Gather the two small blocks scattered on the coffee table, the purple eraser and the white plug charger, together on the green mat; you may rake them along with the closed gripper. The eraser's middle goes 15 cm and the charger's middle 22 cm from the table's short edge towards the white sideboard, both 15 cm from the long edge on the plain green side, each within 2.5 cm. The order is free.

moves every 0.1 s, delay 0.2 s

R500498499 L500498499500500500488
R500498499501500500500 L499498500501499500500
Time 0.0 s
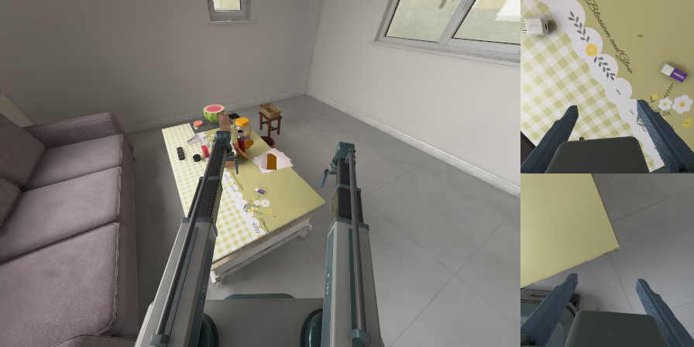C544 R595679410500600500600500502080e588616386 L455679437499600500600501501080e455616412

R501498499504500500500 L497498502502497499500
R503497498507500500500 L495498505504494499500
R505496497511500500500 L492498508505491500500
R507494497515500500500 L490497510507488501500
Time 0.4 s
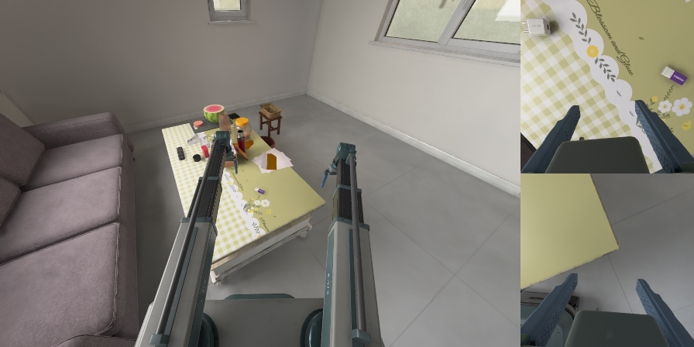C544 R595679410500600503600500502080e588616385 L454679438500600502600500504068e454616411

R508491496518500500500 L488496512509485502500
R508488496519500500500 L487496513510485502500
R508486496519500500500 L486495514509484503500
R509483496519500500500 L486494514509484503500
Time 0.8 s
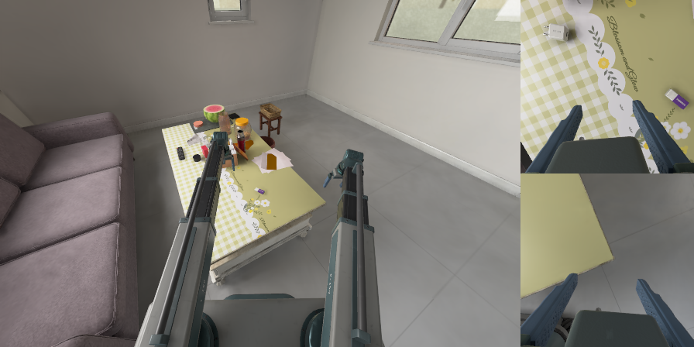C544 R599676409500596529600500502080e590616367 L450678444496599514597500525068e451616409

R509480496519500500500 L487493513509484504500
R508477496519500501500 L487493513509484504500
R508475496519500501500 L487492514509484505500
R508474496518500500500 L486491514508485505500
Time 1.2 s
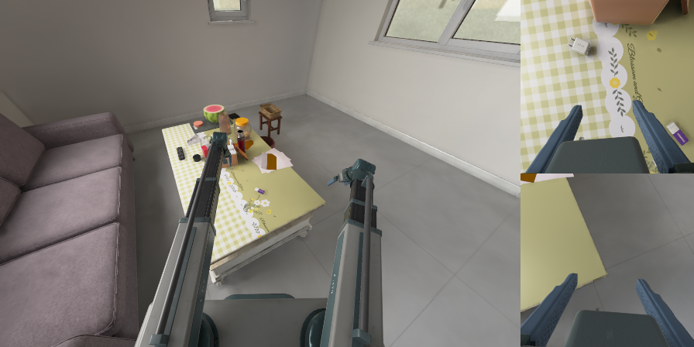C544 R602669407499584554600500502080e592616351 L444676450487596525588500547068e452616408

R507476497516500500500 L487491513508485506500
R506480498513500500500 L487490513507484506500
R504485498509500500500 L487490513507484507500
R502491498505500500500 L486489514507485507500
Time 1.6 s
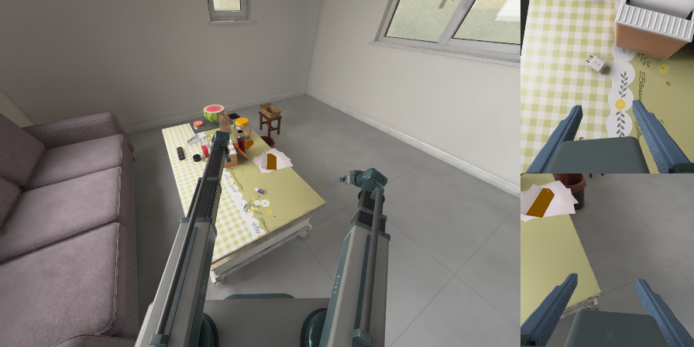C544 R605660406499570571600500502080e594616340 L439673456473591531575500566068e455616411

R500495499 L487488513507485507500
L487488513506484508500
L487487513505484508500
L487486514505484508500
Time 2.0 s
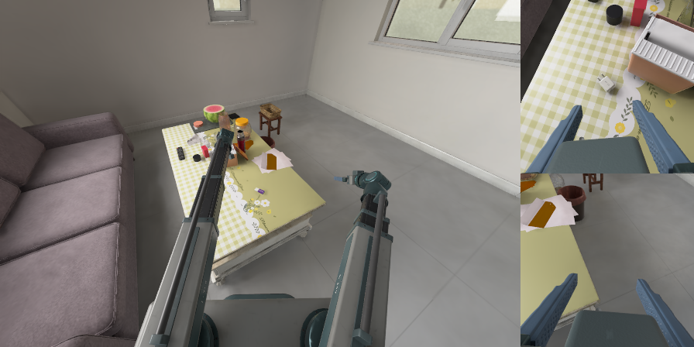C544 R606658406499567575600500502080e594616338 L433669462457584531558500581068e459616416

L486486513505484509500
L486485513504485509500
L487485513503485509500
L488486512503486508500
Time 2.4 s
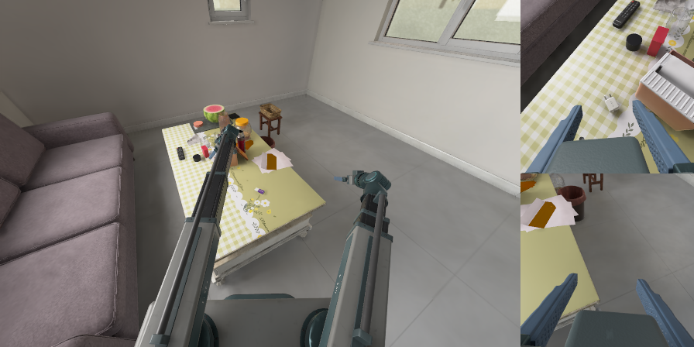C544 R606658406499567574600500502080e594616338 L428664468440576525538500592068e463616426

L489487510502487507500
L491488508501489506500
L494490506501493505500
L496493503501496503500
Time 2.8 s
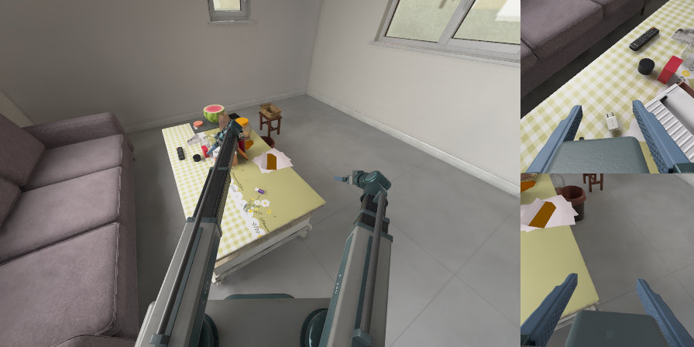C544 R606658406499567574600500502080e594616338 L423659473429569515520500598068e465616438

hold
hold
hold
hold
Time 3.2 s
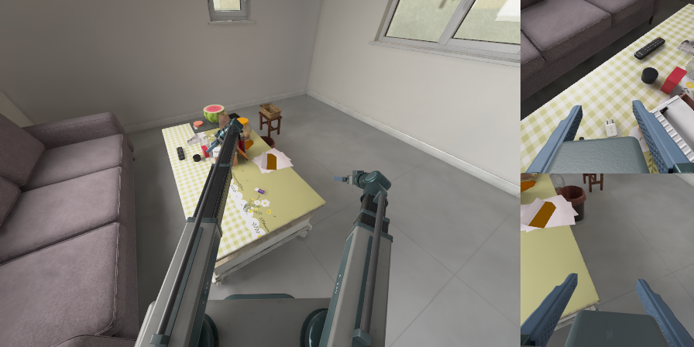C544 R606658406499567574600500502080e594616338 L422658474427567513517500599068e466616440

hold
R499498499
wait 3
R500499499
R500502499e500504500 L500502499e500504501
R500508499e500510500 L500508499e500510501
R500514499e500516500 L499514499e500516501
R500519500e500520501 L499519499e500520501
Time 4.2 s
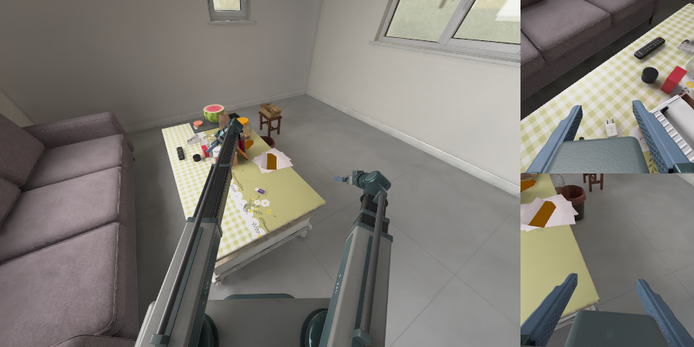C544 R606659406499567574600500502080e594617338 L422659474427567513517500599068e466617440

R499523500e500522502 L499523499e499522502
R499528499e500523503 L500527500e498523502
R500527499e500523503 L500526500500500501500e498523502
R500526499e500523502 L500525499e499523502
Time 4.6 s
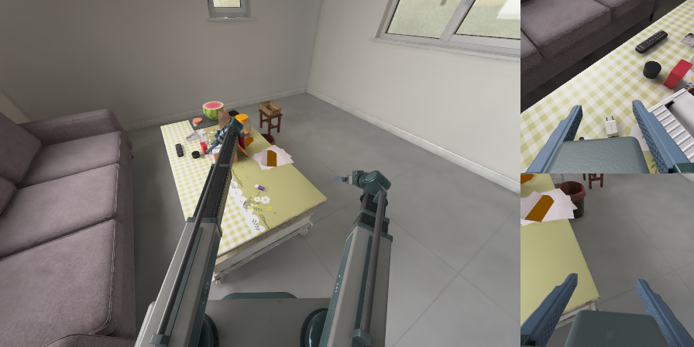C544 R606658407498567574600500502080e595614339 L423658474427567513516500599068e466614440

R500524499e500522501 L500524499e500522501
R500523499e500523500 L500523499e500523501
R500524499e500522501 L500525499e499522501
R499524499e500523501 L500525499e499523501
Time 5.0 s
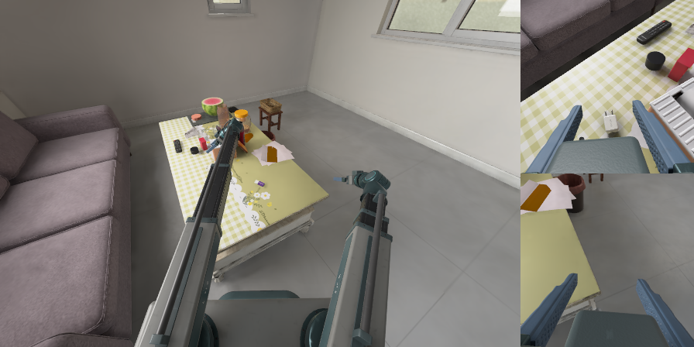C544 R602659406498568573600500503080e592616338 L418659471427568512516500599068e461616438

R499524500e500523501 L500524500e499523501
R500523500e500523501 L500523500e500523501
R500524499e500523501 L500524499e500523501
R500525499e500523501 L500525499e499523501
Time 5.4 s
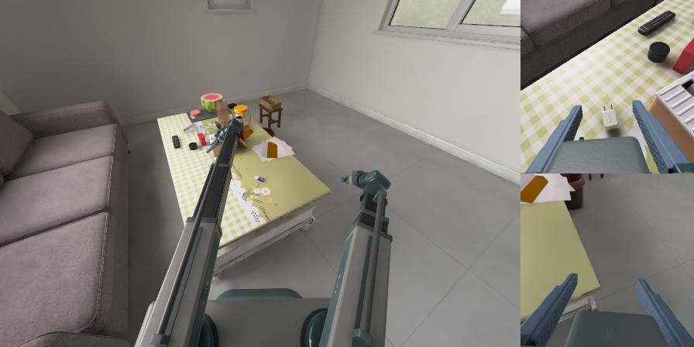C545 R604665403498568573600500502080e593622335 L421665470427568512517500599068e464622437

R500524499e500522501 L500524499e499522501
R500524500e500523501 L500524500e499523501
R500524499e500523501 L499524500e499523501
R500523499e500522500 L500523500e500522501
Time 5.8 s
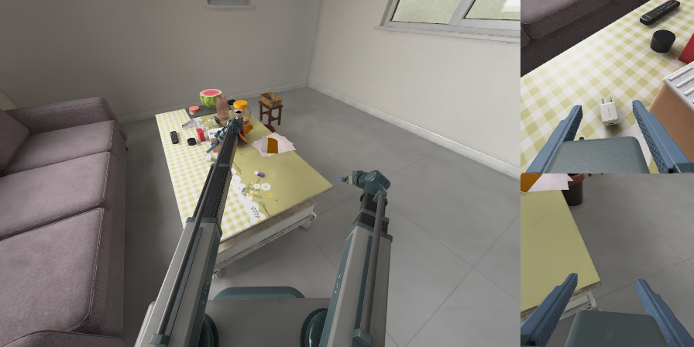C544 R609665405497568573600500504080e599620337 L425664469427568511515500599068e468620436

R500522499e500523500 L500522499e500523501
R500518500e500523498 L500519499e502523500
R499513500e500517498 L499513499e502517500
R499506500e499509499 L500506500e501509501
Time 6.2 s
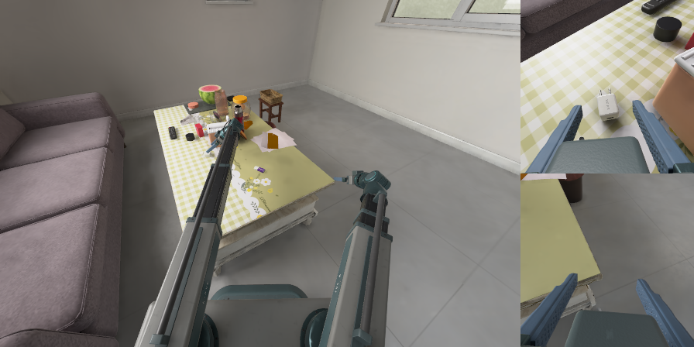C543 R606664407499567574600500502080e594621339 L423664475427567513517500599068e466621441

hold
hold
hold
R500498499
hold
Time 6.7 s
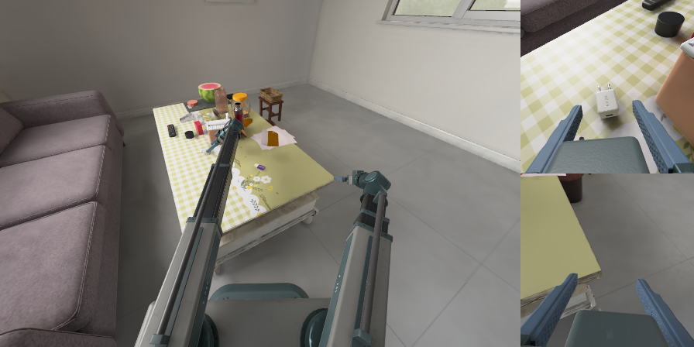C544 R603658406498567574600500502080e592616338 L420658474426566513517500599068e464616440

L498499499500500499500
L494502500499500497500
L490506501499499495500
L486511501499499492500
L486512501499499490500
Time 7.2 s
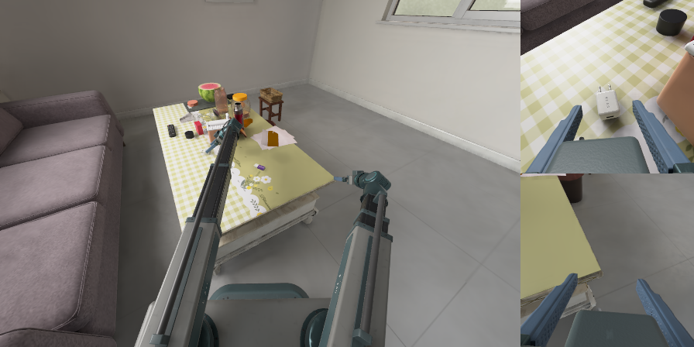C544 R603659406498567574600500502080e592616338 L419660474428568512516500599068e462616440

L488511501499499491500
L494508501499500493485
L496505500499500495500
L498502500500500497500
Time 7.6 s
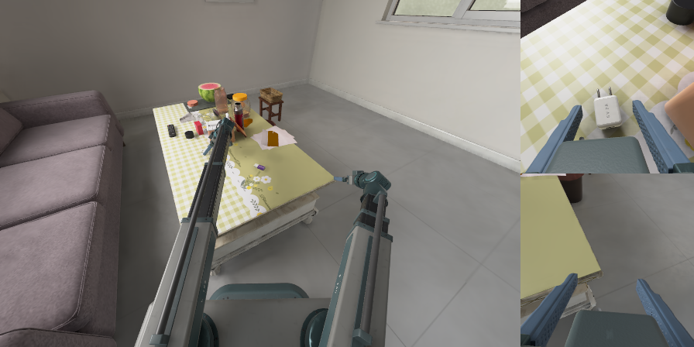C544 R603659406498567574600500502080e592616338 L413665474438578509515500599068e451616443

hold
hold
L500498499500500500460
L500498499500500500460
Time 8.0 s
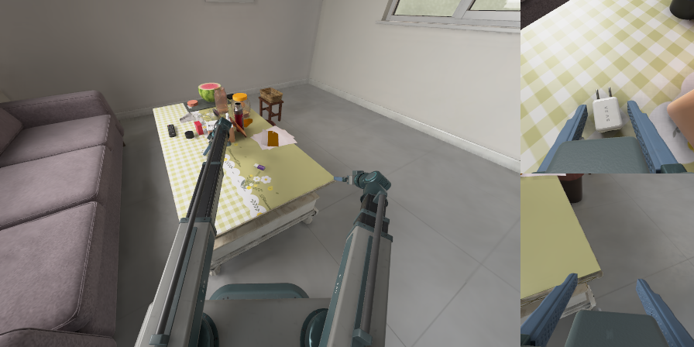C544 R603659406498567574600500502080e592616338 L413667475440579509515500599053e450616443

L500498499500500500461
hold
hold
L500495500500500502500
L501492500500500505500
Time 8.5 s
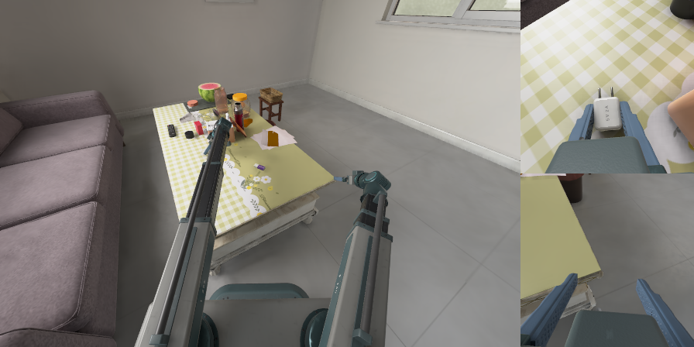C544 R603659406498567574600500502080e592616338 L413667474440579509515500599033e450616443

L503486499501500508500
L506481498502500511500
L508482498502500510500
L508486498501500508500
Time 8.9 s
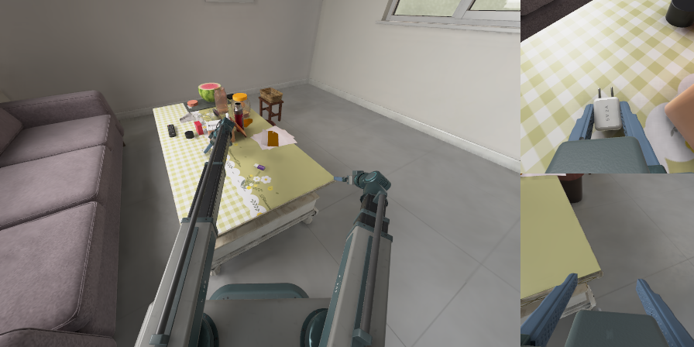C544 R603659406498567574600500502080e592616338 L414662474432572510515500599033e456616442

L506491498
hold
hold
hold
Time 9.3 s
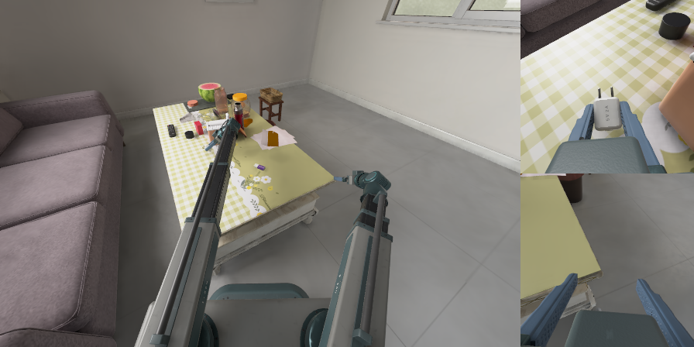C544 R603659406498567574600500502080e592616338 L417659474427567511515500599033e460616441

L505498498501501500500
L513498497501503500500
L525498494501506500500
L536498492500508500500
L545498490500510500500
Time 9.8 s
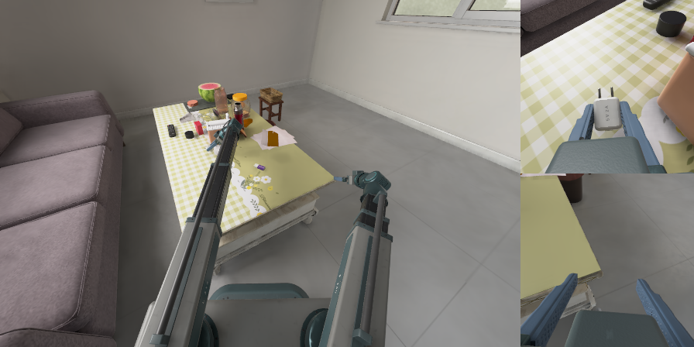C544 R603659406498567574600500502080e592616338 L422659472427567515519500598033e465616438

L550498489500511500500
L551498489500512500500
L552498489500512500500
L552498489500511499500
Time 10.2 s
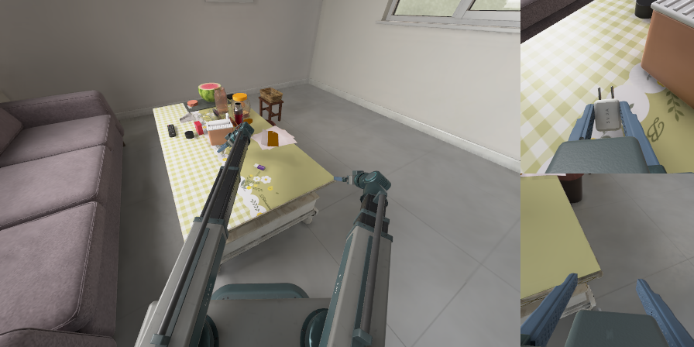C544 R603659406498567574600500502080e592616338 L442659468430567526535500594033e481616427

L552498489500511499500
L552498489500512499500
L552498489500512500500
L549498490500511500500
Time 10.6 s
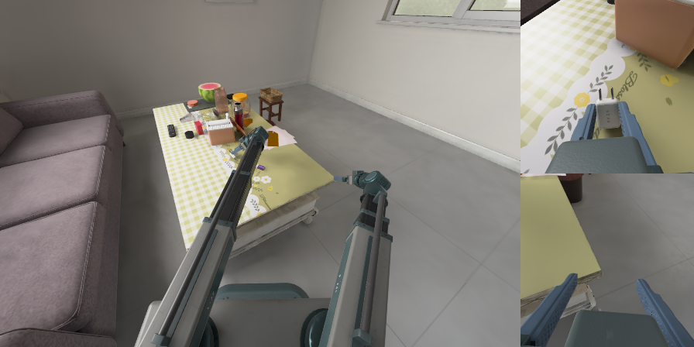C544 R603659406498567574600500502080e592616338 L464659463436567537550500587011e497616415

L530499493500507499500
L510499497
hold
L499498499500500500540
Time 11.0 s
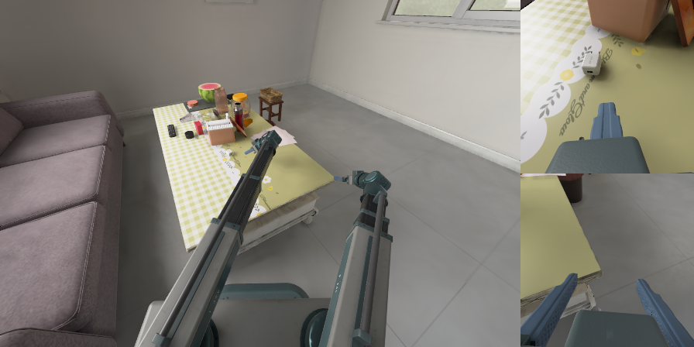C544 R603659406498567574600500502080e592616338 L478659460440567544559500581000e506616409

L496498500500501500540
L492498501500502500540
L484498503500504500540
L477498505500505500540
L469498507500507500540
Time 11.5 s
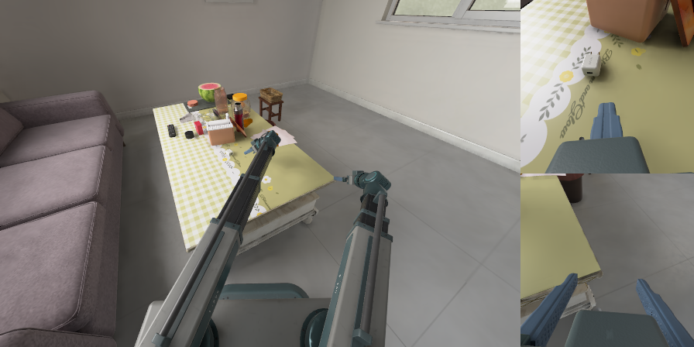C544 R603659406498567574600500502080e592616338 L476659461441567545560500580000e504616409

L464498509500509500540
L464498508500509500532
L469498507500508500500
L478498504500506500500
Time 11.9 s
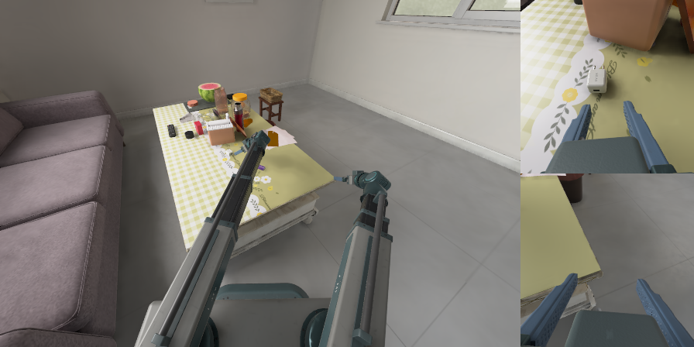C544 R603659406498567574600500502080e592616338 L462659464446567551569500573058e487616407

L486498503501504500500
L493498501
hold
L499498499500500500500
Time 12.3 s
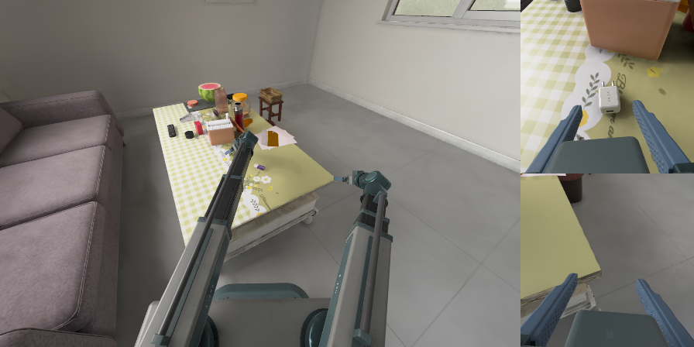C544 R603659406498567574600500502080e592616338 L454659466450567555574500567068e480616407

hold
hold
L498500503499500499500
L496503506498500498500
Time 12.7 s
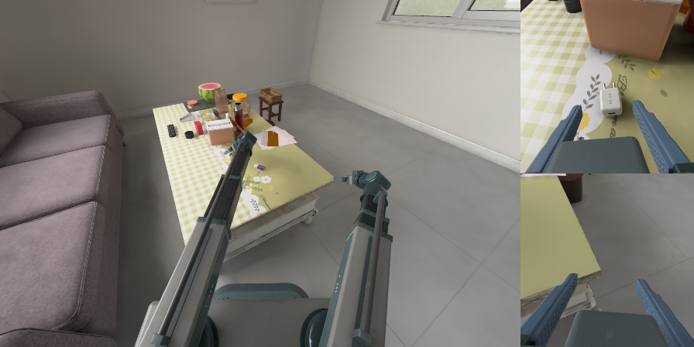C544 R603659406498567574600500502080e592616338 L454659466450567555574500567068e479616407

L494508509496500496500
L493511511494500494500
L494511510493500494500
L496510507494500495485
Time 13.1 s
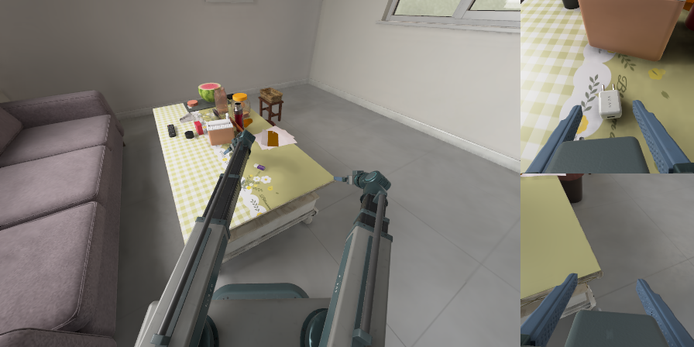C544 R603659406498567574600500502080e592616338 L452661469453571552574500567068e476616413

L497506503496500496500
L498503501498500497500
L499501500
L500499500499500500500
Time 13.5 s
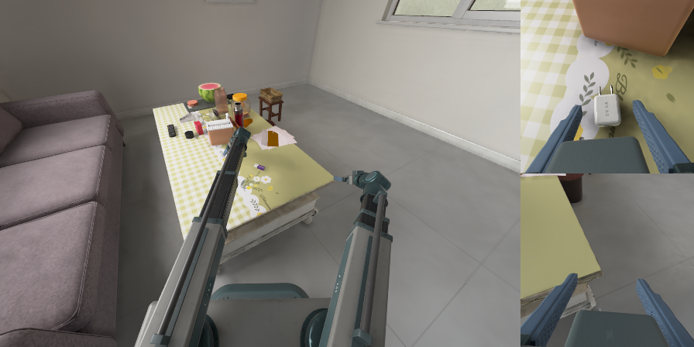C544 R603659406498567574600500502080e592616338 L450666472458578547574500567063e472616418

hold
L500498499500500500460
L500498499500500500460
L500498499500500500461
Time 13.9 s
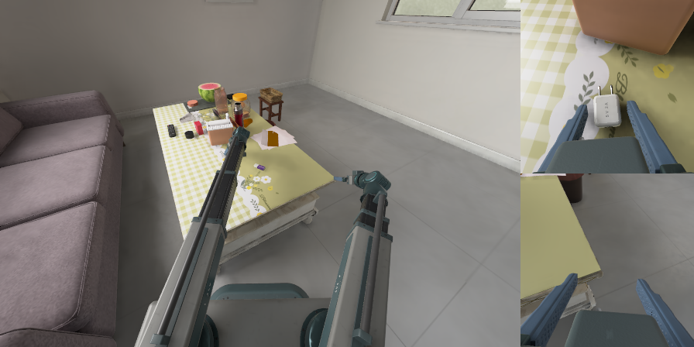C544 R603659406498567574600500502080e592616338 L450666472458579546574500567046e472616418

hold
hold
L500496500502500501500
L500492500503500503500
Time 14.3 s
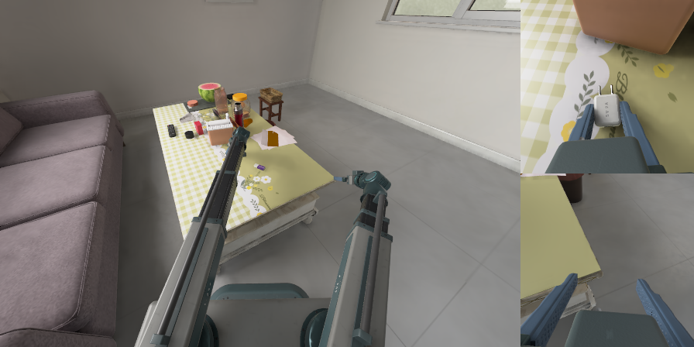C544 R603659406498567574600500502080e592616338 L450666472458579546574500567033e472616418

L502487499506500505500
L505482498509500507500
L507481497508500507500
L508485497506500506500
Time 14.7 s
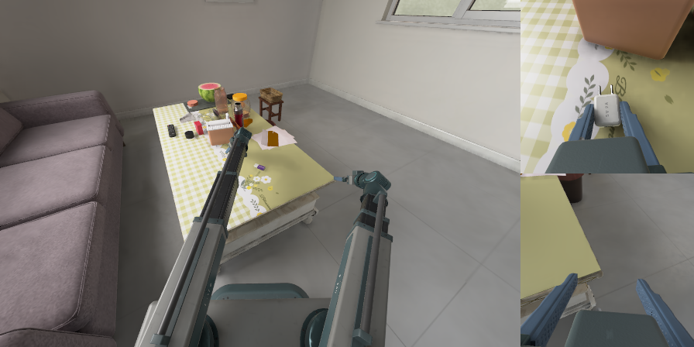C544 R603659406498567574600500502080e592616338 L451662472454572552574500567033e476616414

L506491498
L502495499
hold
L500498500500500500500
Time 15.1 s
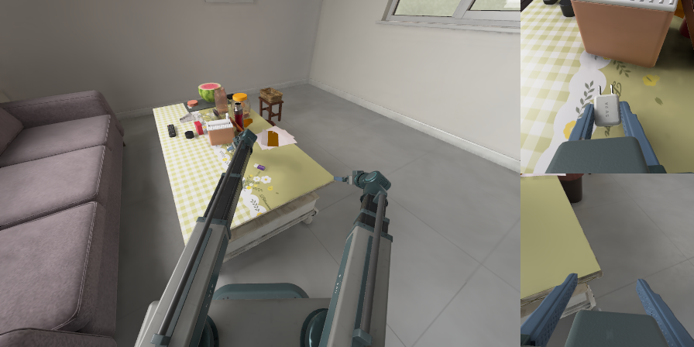C544 R603659406498567574600500502080e592616338 L454658471450566556574500567033e480616411

L500498499
L504498498
L510498496500501500500
L521498494500502500500
L532498491501503499500
L541498489501504499500
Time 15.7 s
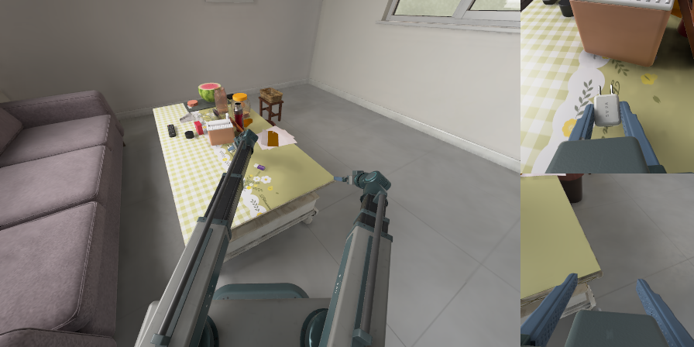C544 R603659406498567574600500502080e592616338 L457658470450566556575500566033e483616410

L547498487500505500500
L550498486500505500500
L551498486500505500500
L550498486500504500500
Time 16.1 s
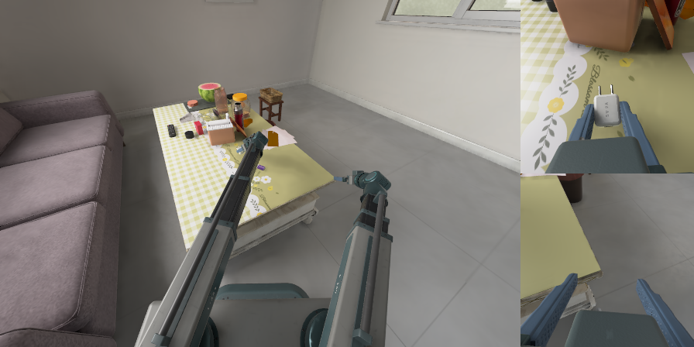C544 R603659406498567574600500502080e592616338 L475658465454566559579500562033e498616403

L549499487500504500500
L550499486500505500500
L550498486500505500500
L550498486500505500500
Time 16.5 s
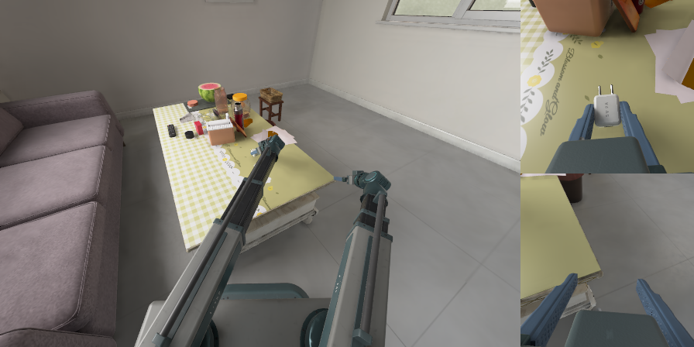C544 R603659406498567574600500502080e592616338 L493658460457566562582500557033e510616398

L550499487500505499500
L549499487500505499500
L551498486500505500500
L547500487499504499500
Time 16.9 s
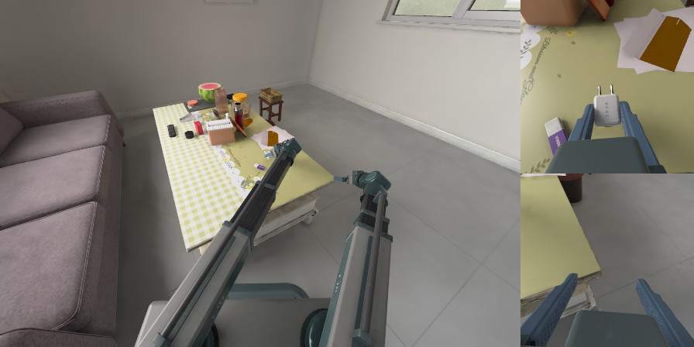C544 R603659406498567574600500502080e592616338 L517658454462566565586500550033e530616390

L544503488497504498500
L534508490494503497500
L524512493492502496500
L513512496492502495500
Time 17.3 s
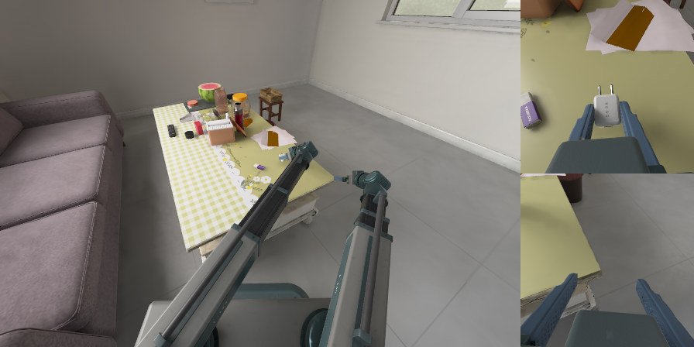C544 R603659406498567574600500502080e592616338 L535659449466567566589500546033e541616387

L505510498493501496500
L500507499495500497500
L499504500496500498523
hold
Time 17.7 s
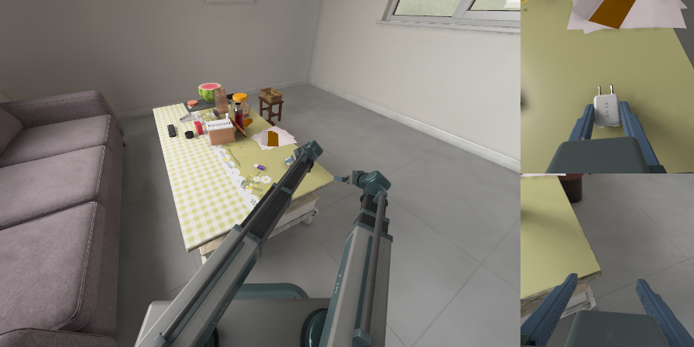C544 R603659406498567574600500502080e592616338 L542664447472576559590500544033e544616389

hold
hold
hold
hold
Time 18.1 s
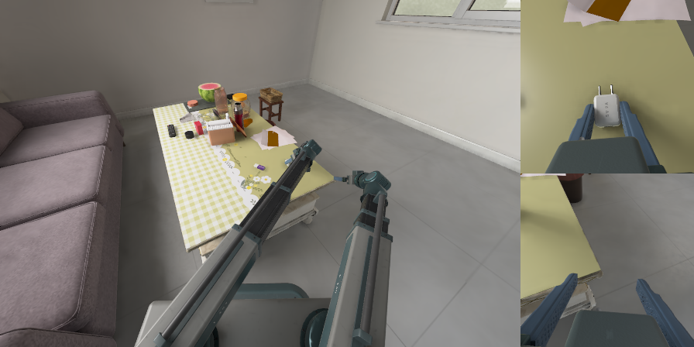C544 R603659406498567574600500502080e592616338 L541666447473578556590500544045e543616391

hold
hold
L500496499502500501500
L500492499504500502500
L500486499507500504500
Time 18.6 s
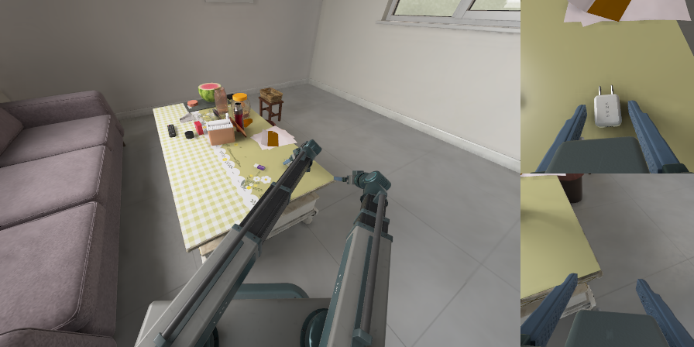C544 R603659406498567574600500502080e592616338 L541666447473578556590500544056e543616391

L498481499510499505500
L488479497511495506500
L476479494510491506500
L465485491507487504500
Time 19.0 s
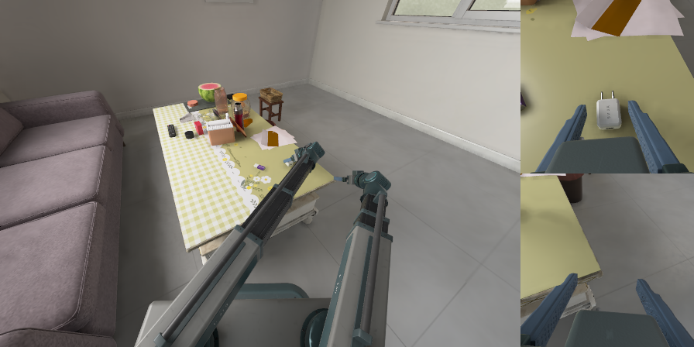C544 R603659406498567574600500502080e592616338 L540659447466568565589500546056e546616385

L458492488503484502500
L455496488501482501500
L455497488500481500500
L454498487500481500500
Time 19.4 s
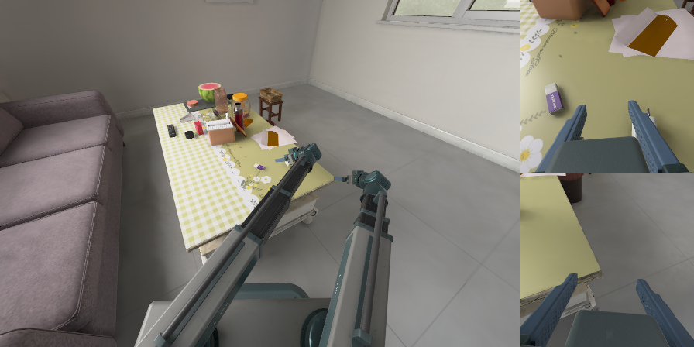C544 R603659406498567574600500502080e592616338 L526656443452562561579500562056e542616384

L455499487500482500500
L461501489499484499500
L469504492498487497500
L483505495498493496500
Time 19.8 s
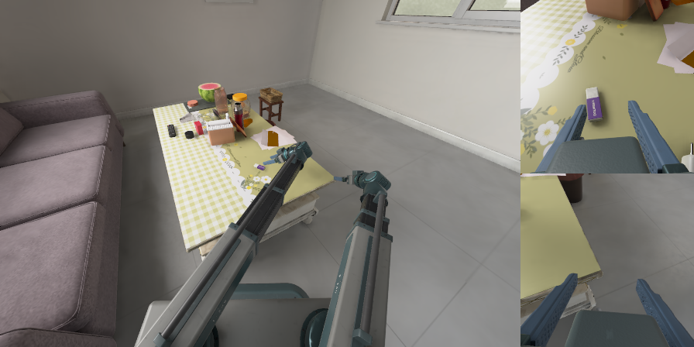C544 R603659406498567574600500502080e592616338 L505656438437563545558500582056e531616388

L494505498498498496500
L499503499
L500500500499500499500
hold
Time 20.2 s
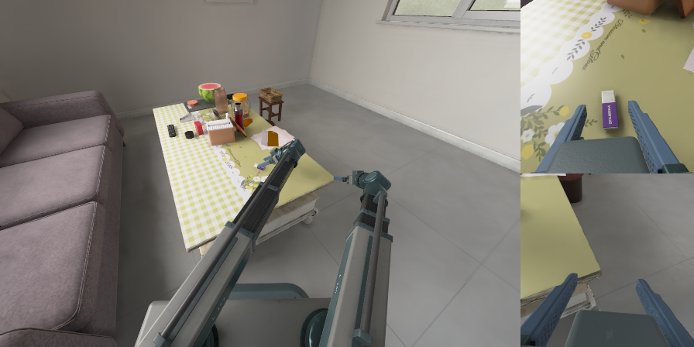C544 R603659406498567574600500502080e592616338 L501659437437567539553500585056e527616390

hold
L498501501499500498500
L495505503498500496500
L492510505496500494500
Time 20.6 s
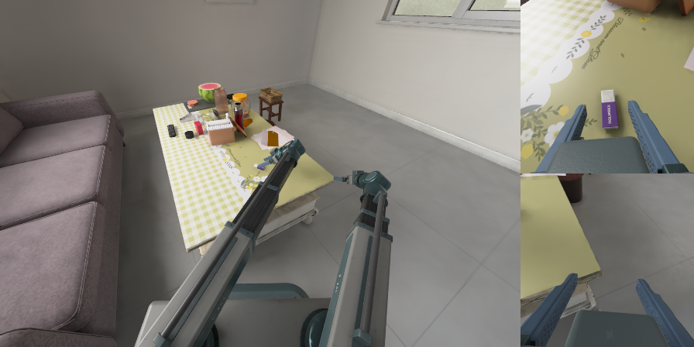C544 R603659406498567574600500502080e592616338 L501659437437568539553500585056e527616391

L491513505495501492500
L492513505495501491500
L494510503496500492483
L496506502497500495500
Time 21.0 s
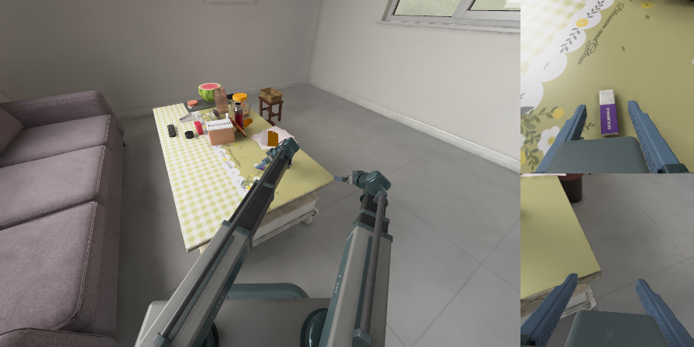C544 R603659406498567574600500502080e592616338 L498665439445576534553500585056e520616395

L498503501498500497500
L499501500
hold
L500499499500500500460
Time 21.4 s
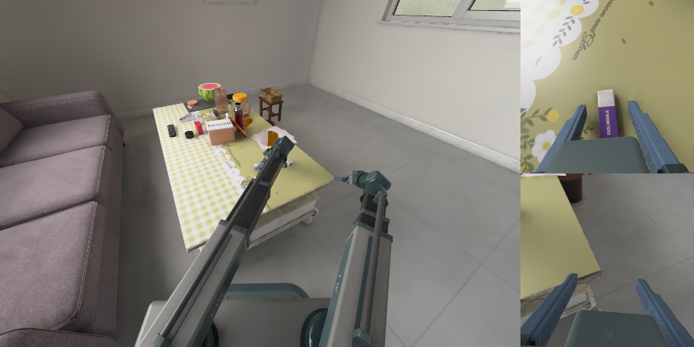C544 R603659406498567574600500502080e592616338 L497667440449580532553500585051e517616397

L500499499500500500461
hold
hold
L499498500
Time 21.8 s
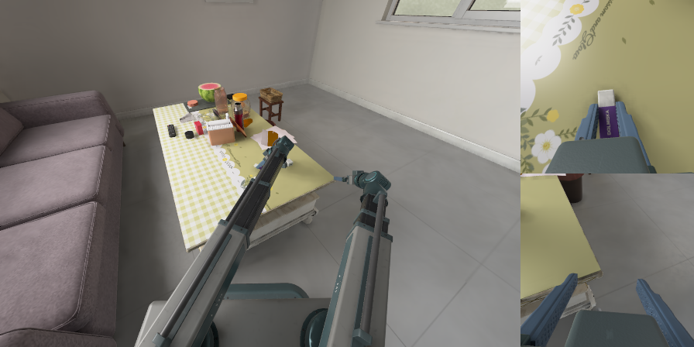C544 R603659406498567574600500502080e592616338 L497667440449580531553500585022e517616397

L500495500501500502500
L500492499503500504500
L503486499505500507500
L506481498506500510500
L509482498506500509500
L508486498504500506500
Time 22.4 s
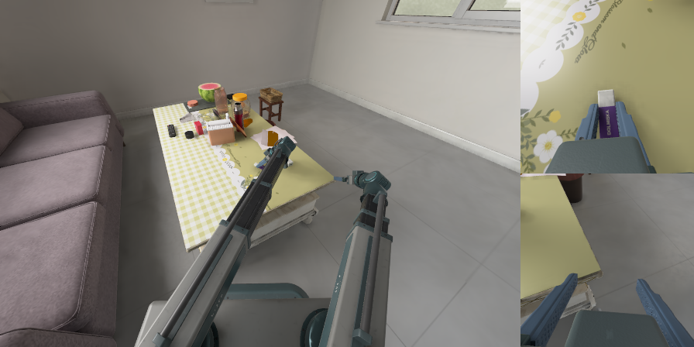C544 R603659406498567574600500502080e592616338 L497664440444575535553500585022e522616394

L505492499502500503500
hold
hold
hold
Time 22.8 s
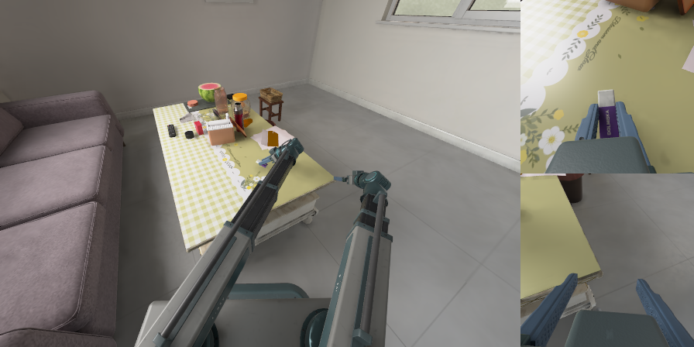C544 R603659406498567574600500502080e592616338 L500659439438568539553500585022e527616393

hold
L499495500501500502500
L500491499502500503500
L505488499504502505500
L513486498504506506500
L526488496503511505500
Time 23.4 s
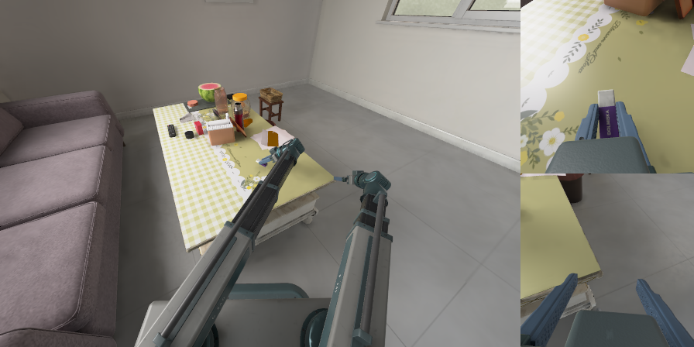C544 R603659406498567574600500502080e592616338 L500658439436566540553500585022e527616392

L537493494502516503500
L542497494501518500500
L542498494501518500500
L544498494500519500500
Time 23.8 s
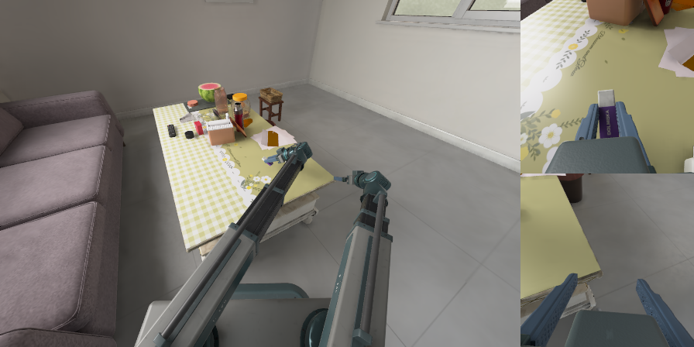C544 R603659406498567574600500502080e592616338 L513654438440560554567500574022e536616381

L544499494500519500500
L543499494500518499500
L542499494500518499500
L542502494498518499500
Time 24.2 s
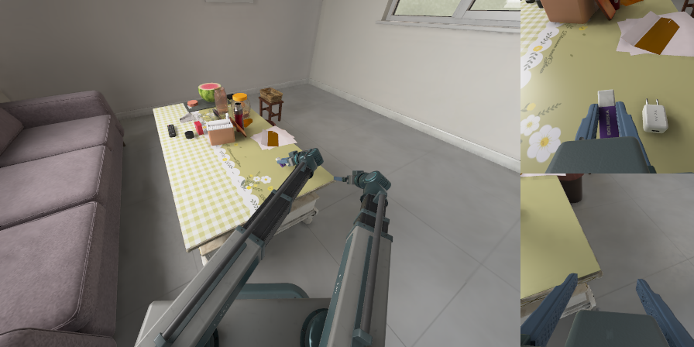C544 R603659406498567574600500502080e592616338 L531654435457560568585501553022e543616372

L539506494496516498500
L525513496492511496500
L510518498489505495500
L501519500488501496500
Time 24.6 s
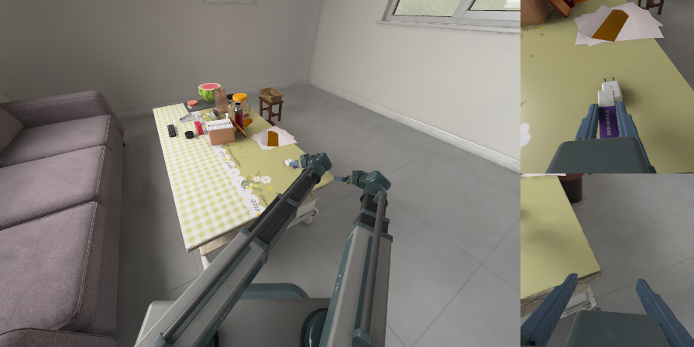C544 R603659406498567574600500502080e592616338 L548656433475563573595501532022e547616368

L500516500489500496500
L499513499491500497500
L499509499493500498500
L499506499495500498500
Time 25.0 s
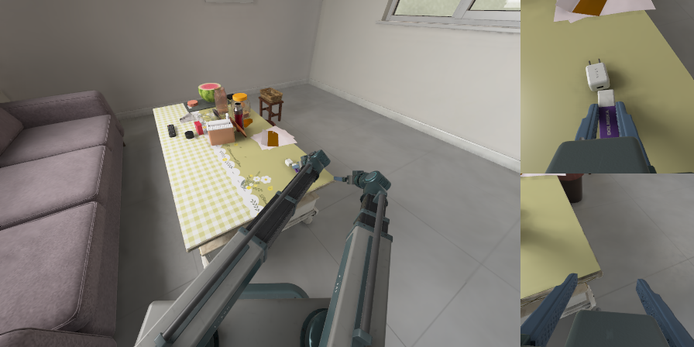C544 R603659406498567574600500502080e592616338 L550664433481576562596500529022e545616374

L499503500497500499523
hold
hold
hold
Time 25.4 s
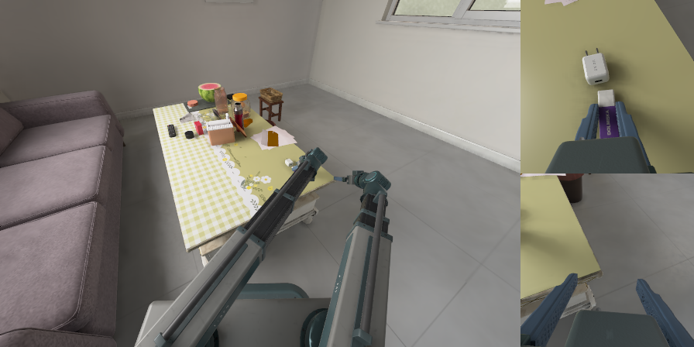C544 R603659406498567574600500502080e592616338 L549667433482580557596500529022e545616377

hold
L500499499
hold
hold
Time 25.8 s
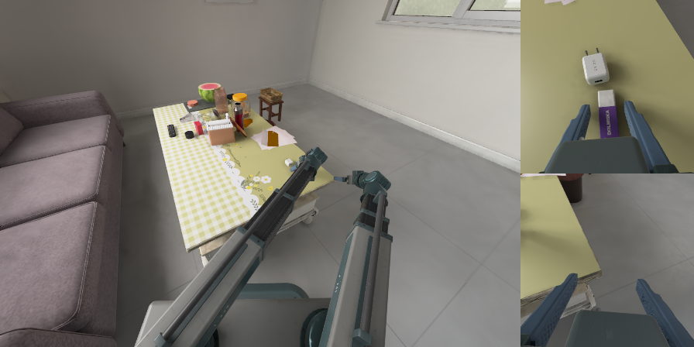C544 R603659406498567574600500502080e592616338 L549667433482580557596500529045e545616377

L499498500500500500500
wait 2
L500496499502500500500
L500493499504500500534
L499488499508500502500
L498482497511500503500
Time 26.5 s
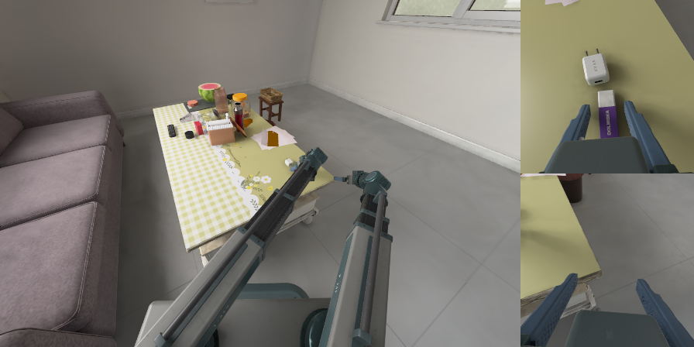C544 R603659406498567574600500502080e592616338 L549666433482579559596500529045e545616376

L493478487513500504500
L488476475514500504500
L481480465511500503500
L479488460506500502500
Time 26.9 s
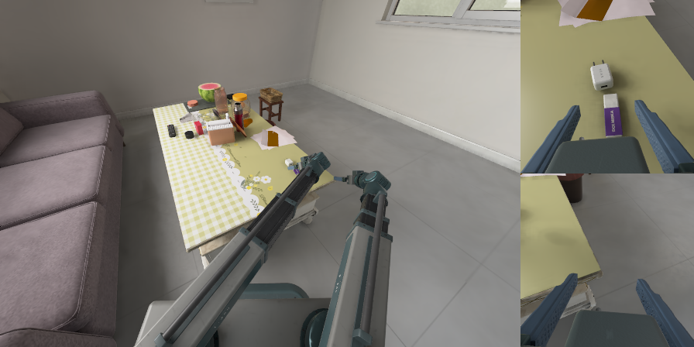C544 R603659406498567574600500502080e592616338 L547658428478566572596500529079e543616363

L480494462
L483496467
L488498476501500500500
L492498484
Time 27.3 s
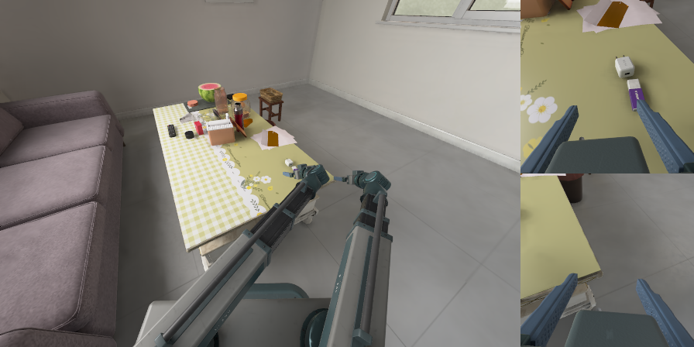C544 R603659406498567574600500502080e592616338 L539655412477562575596500529079e535616347

L496498493
L498499498
hold
hold
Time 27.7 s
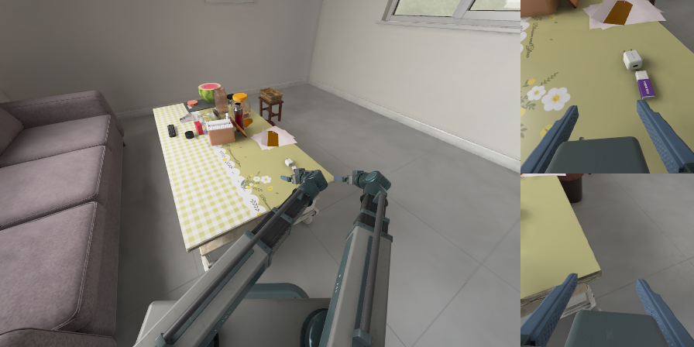C544 R603659406498567574600500502080e592616338 L537655408477561576596499529079e533616342

hold
hold
hold
hold
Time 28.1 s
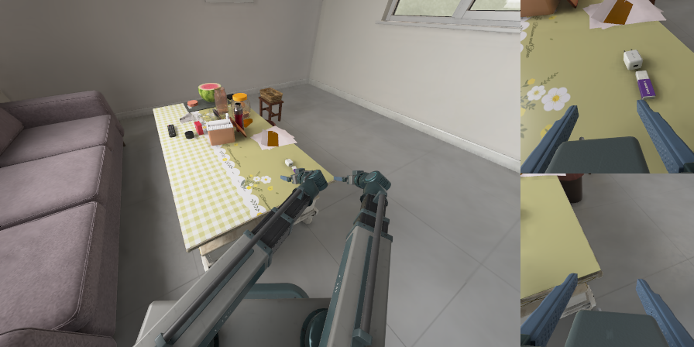C544 R603659406498567574600500502080e592616338 L537655408477562575596499529079e533616342

hold
hold
hold
hold
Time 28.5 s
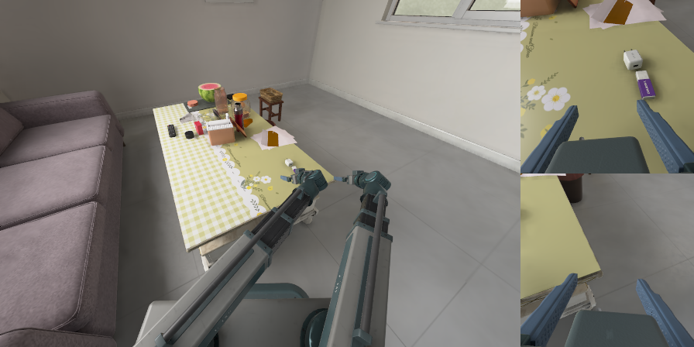C544 R603659406498567574600500502080e592616338 L537655408477562575596499529079e533616342

done
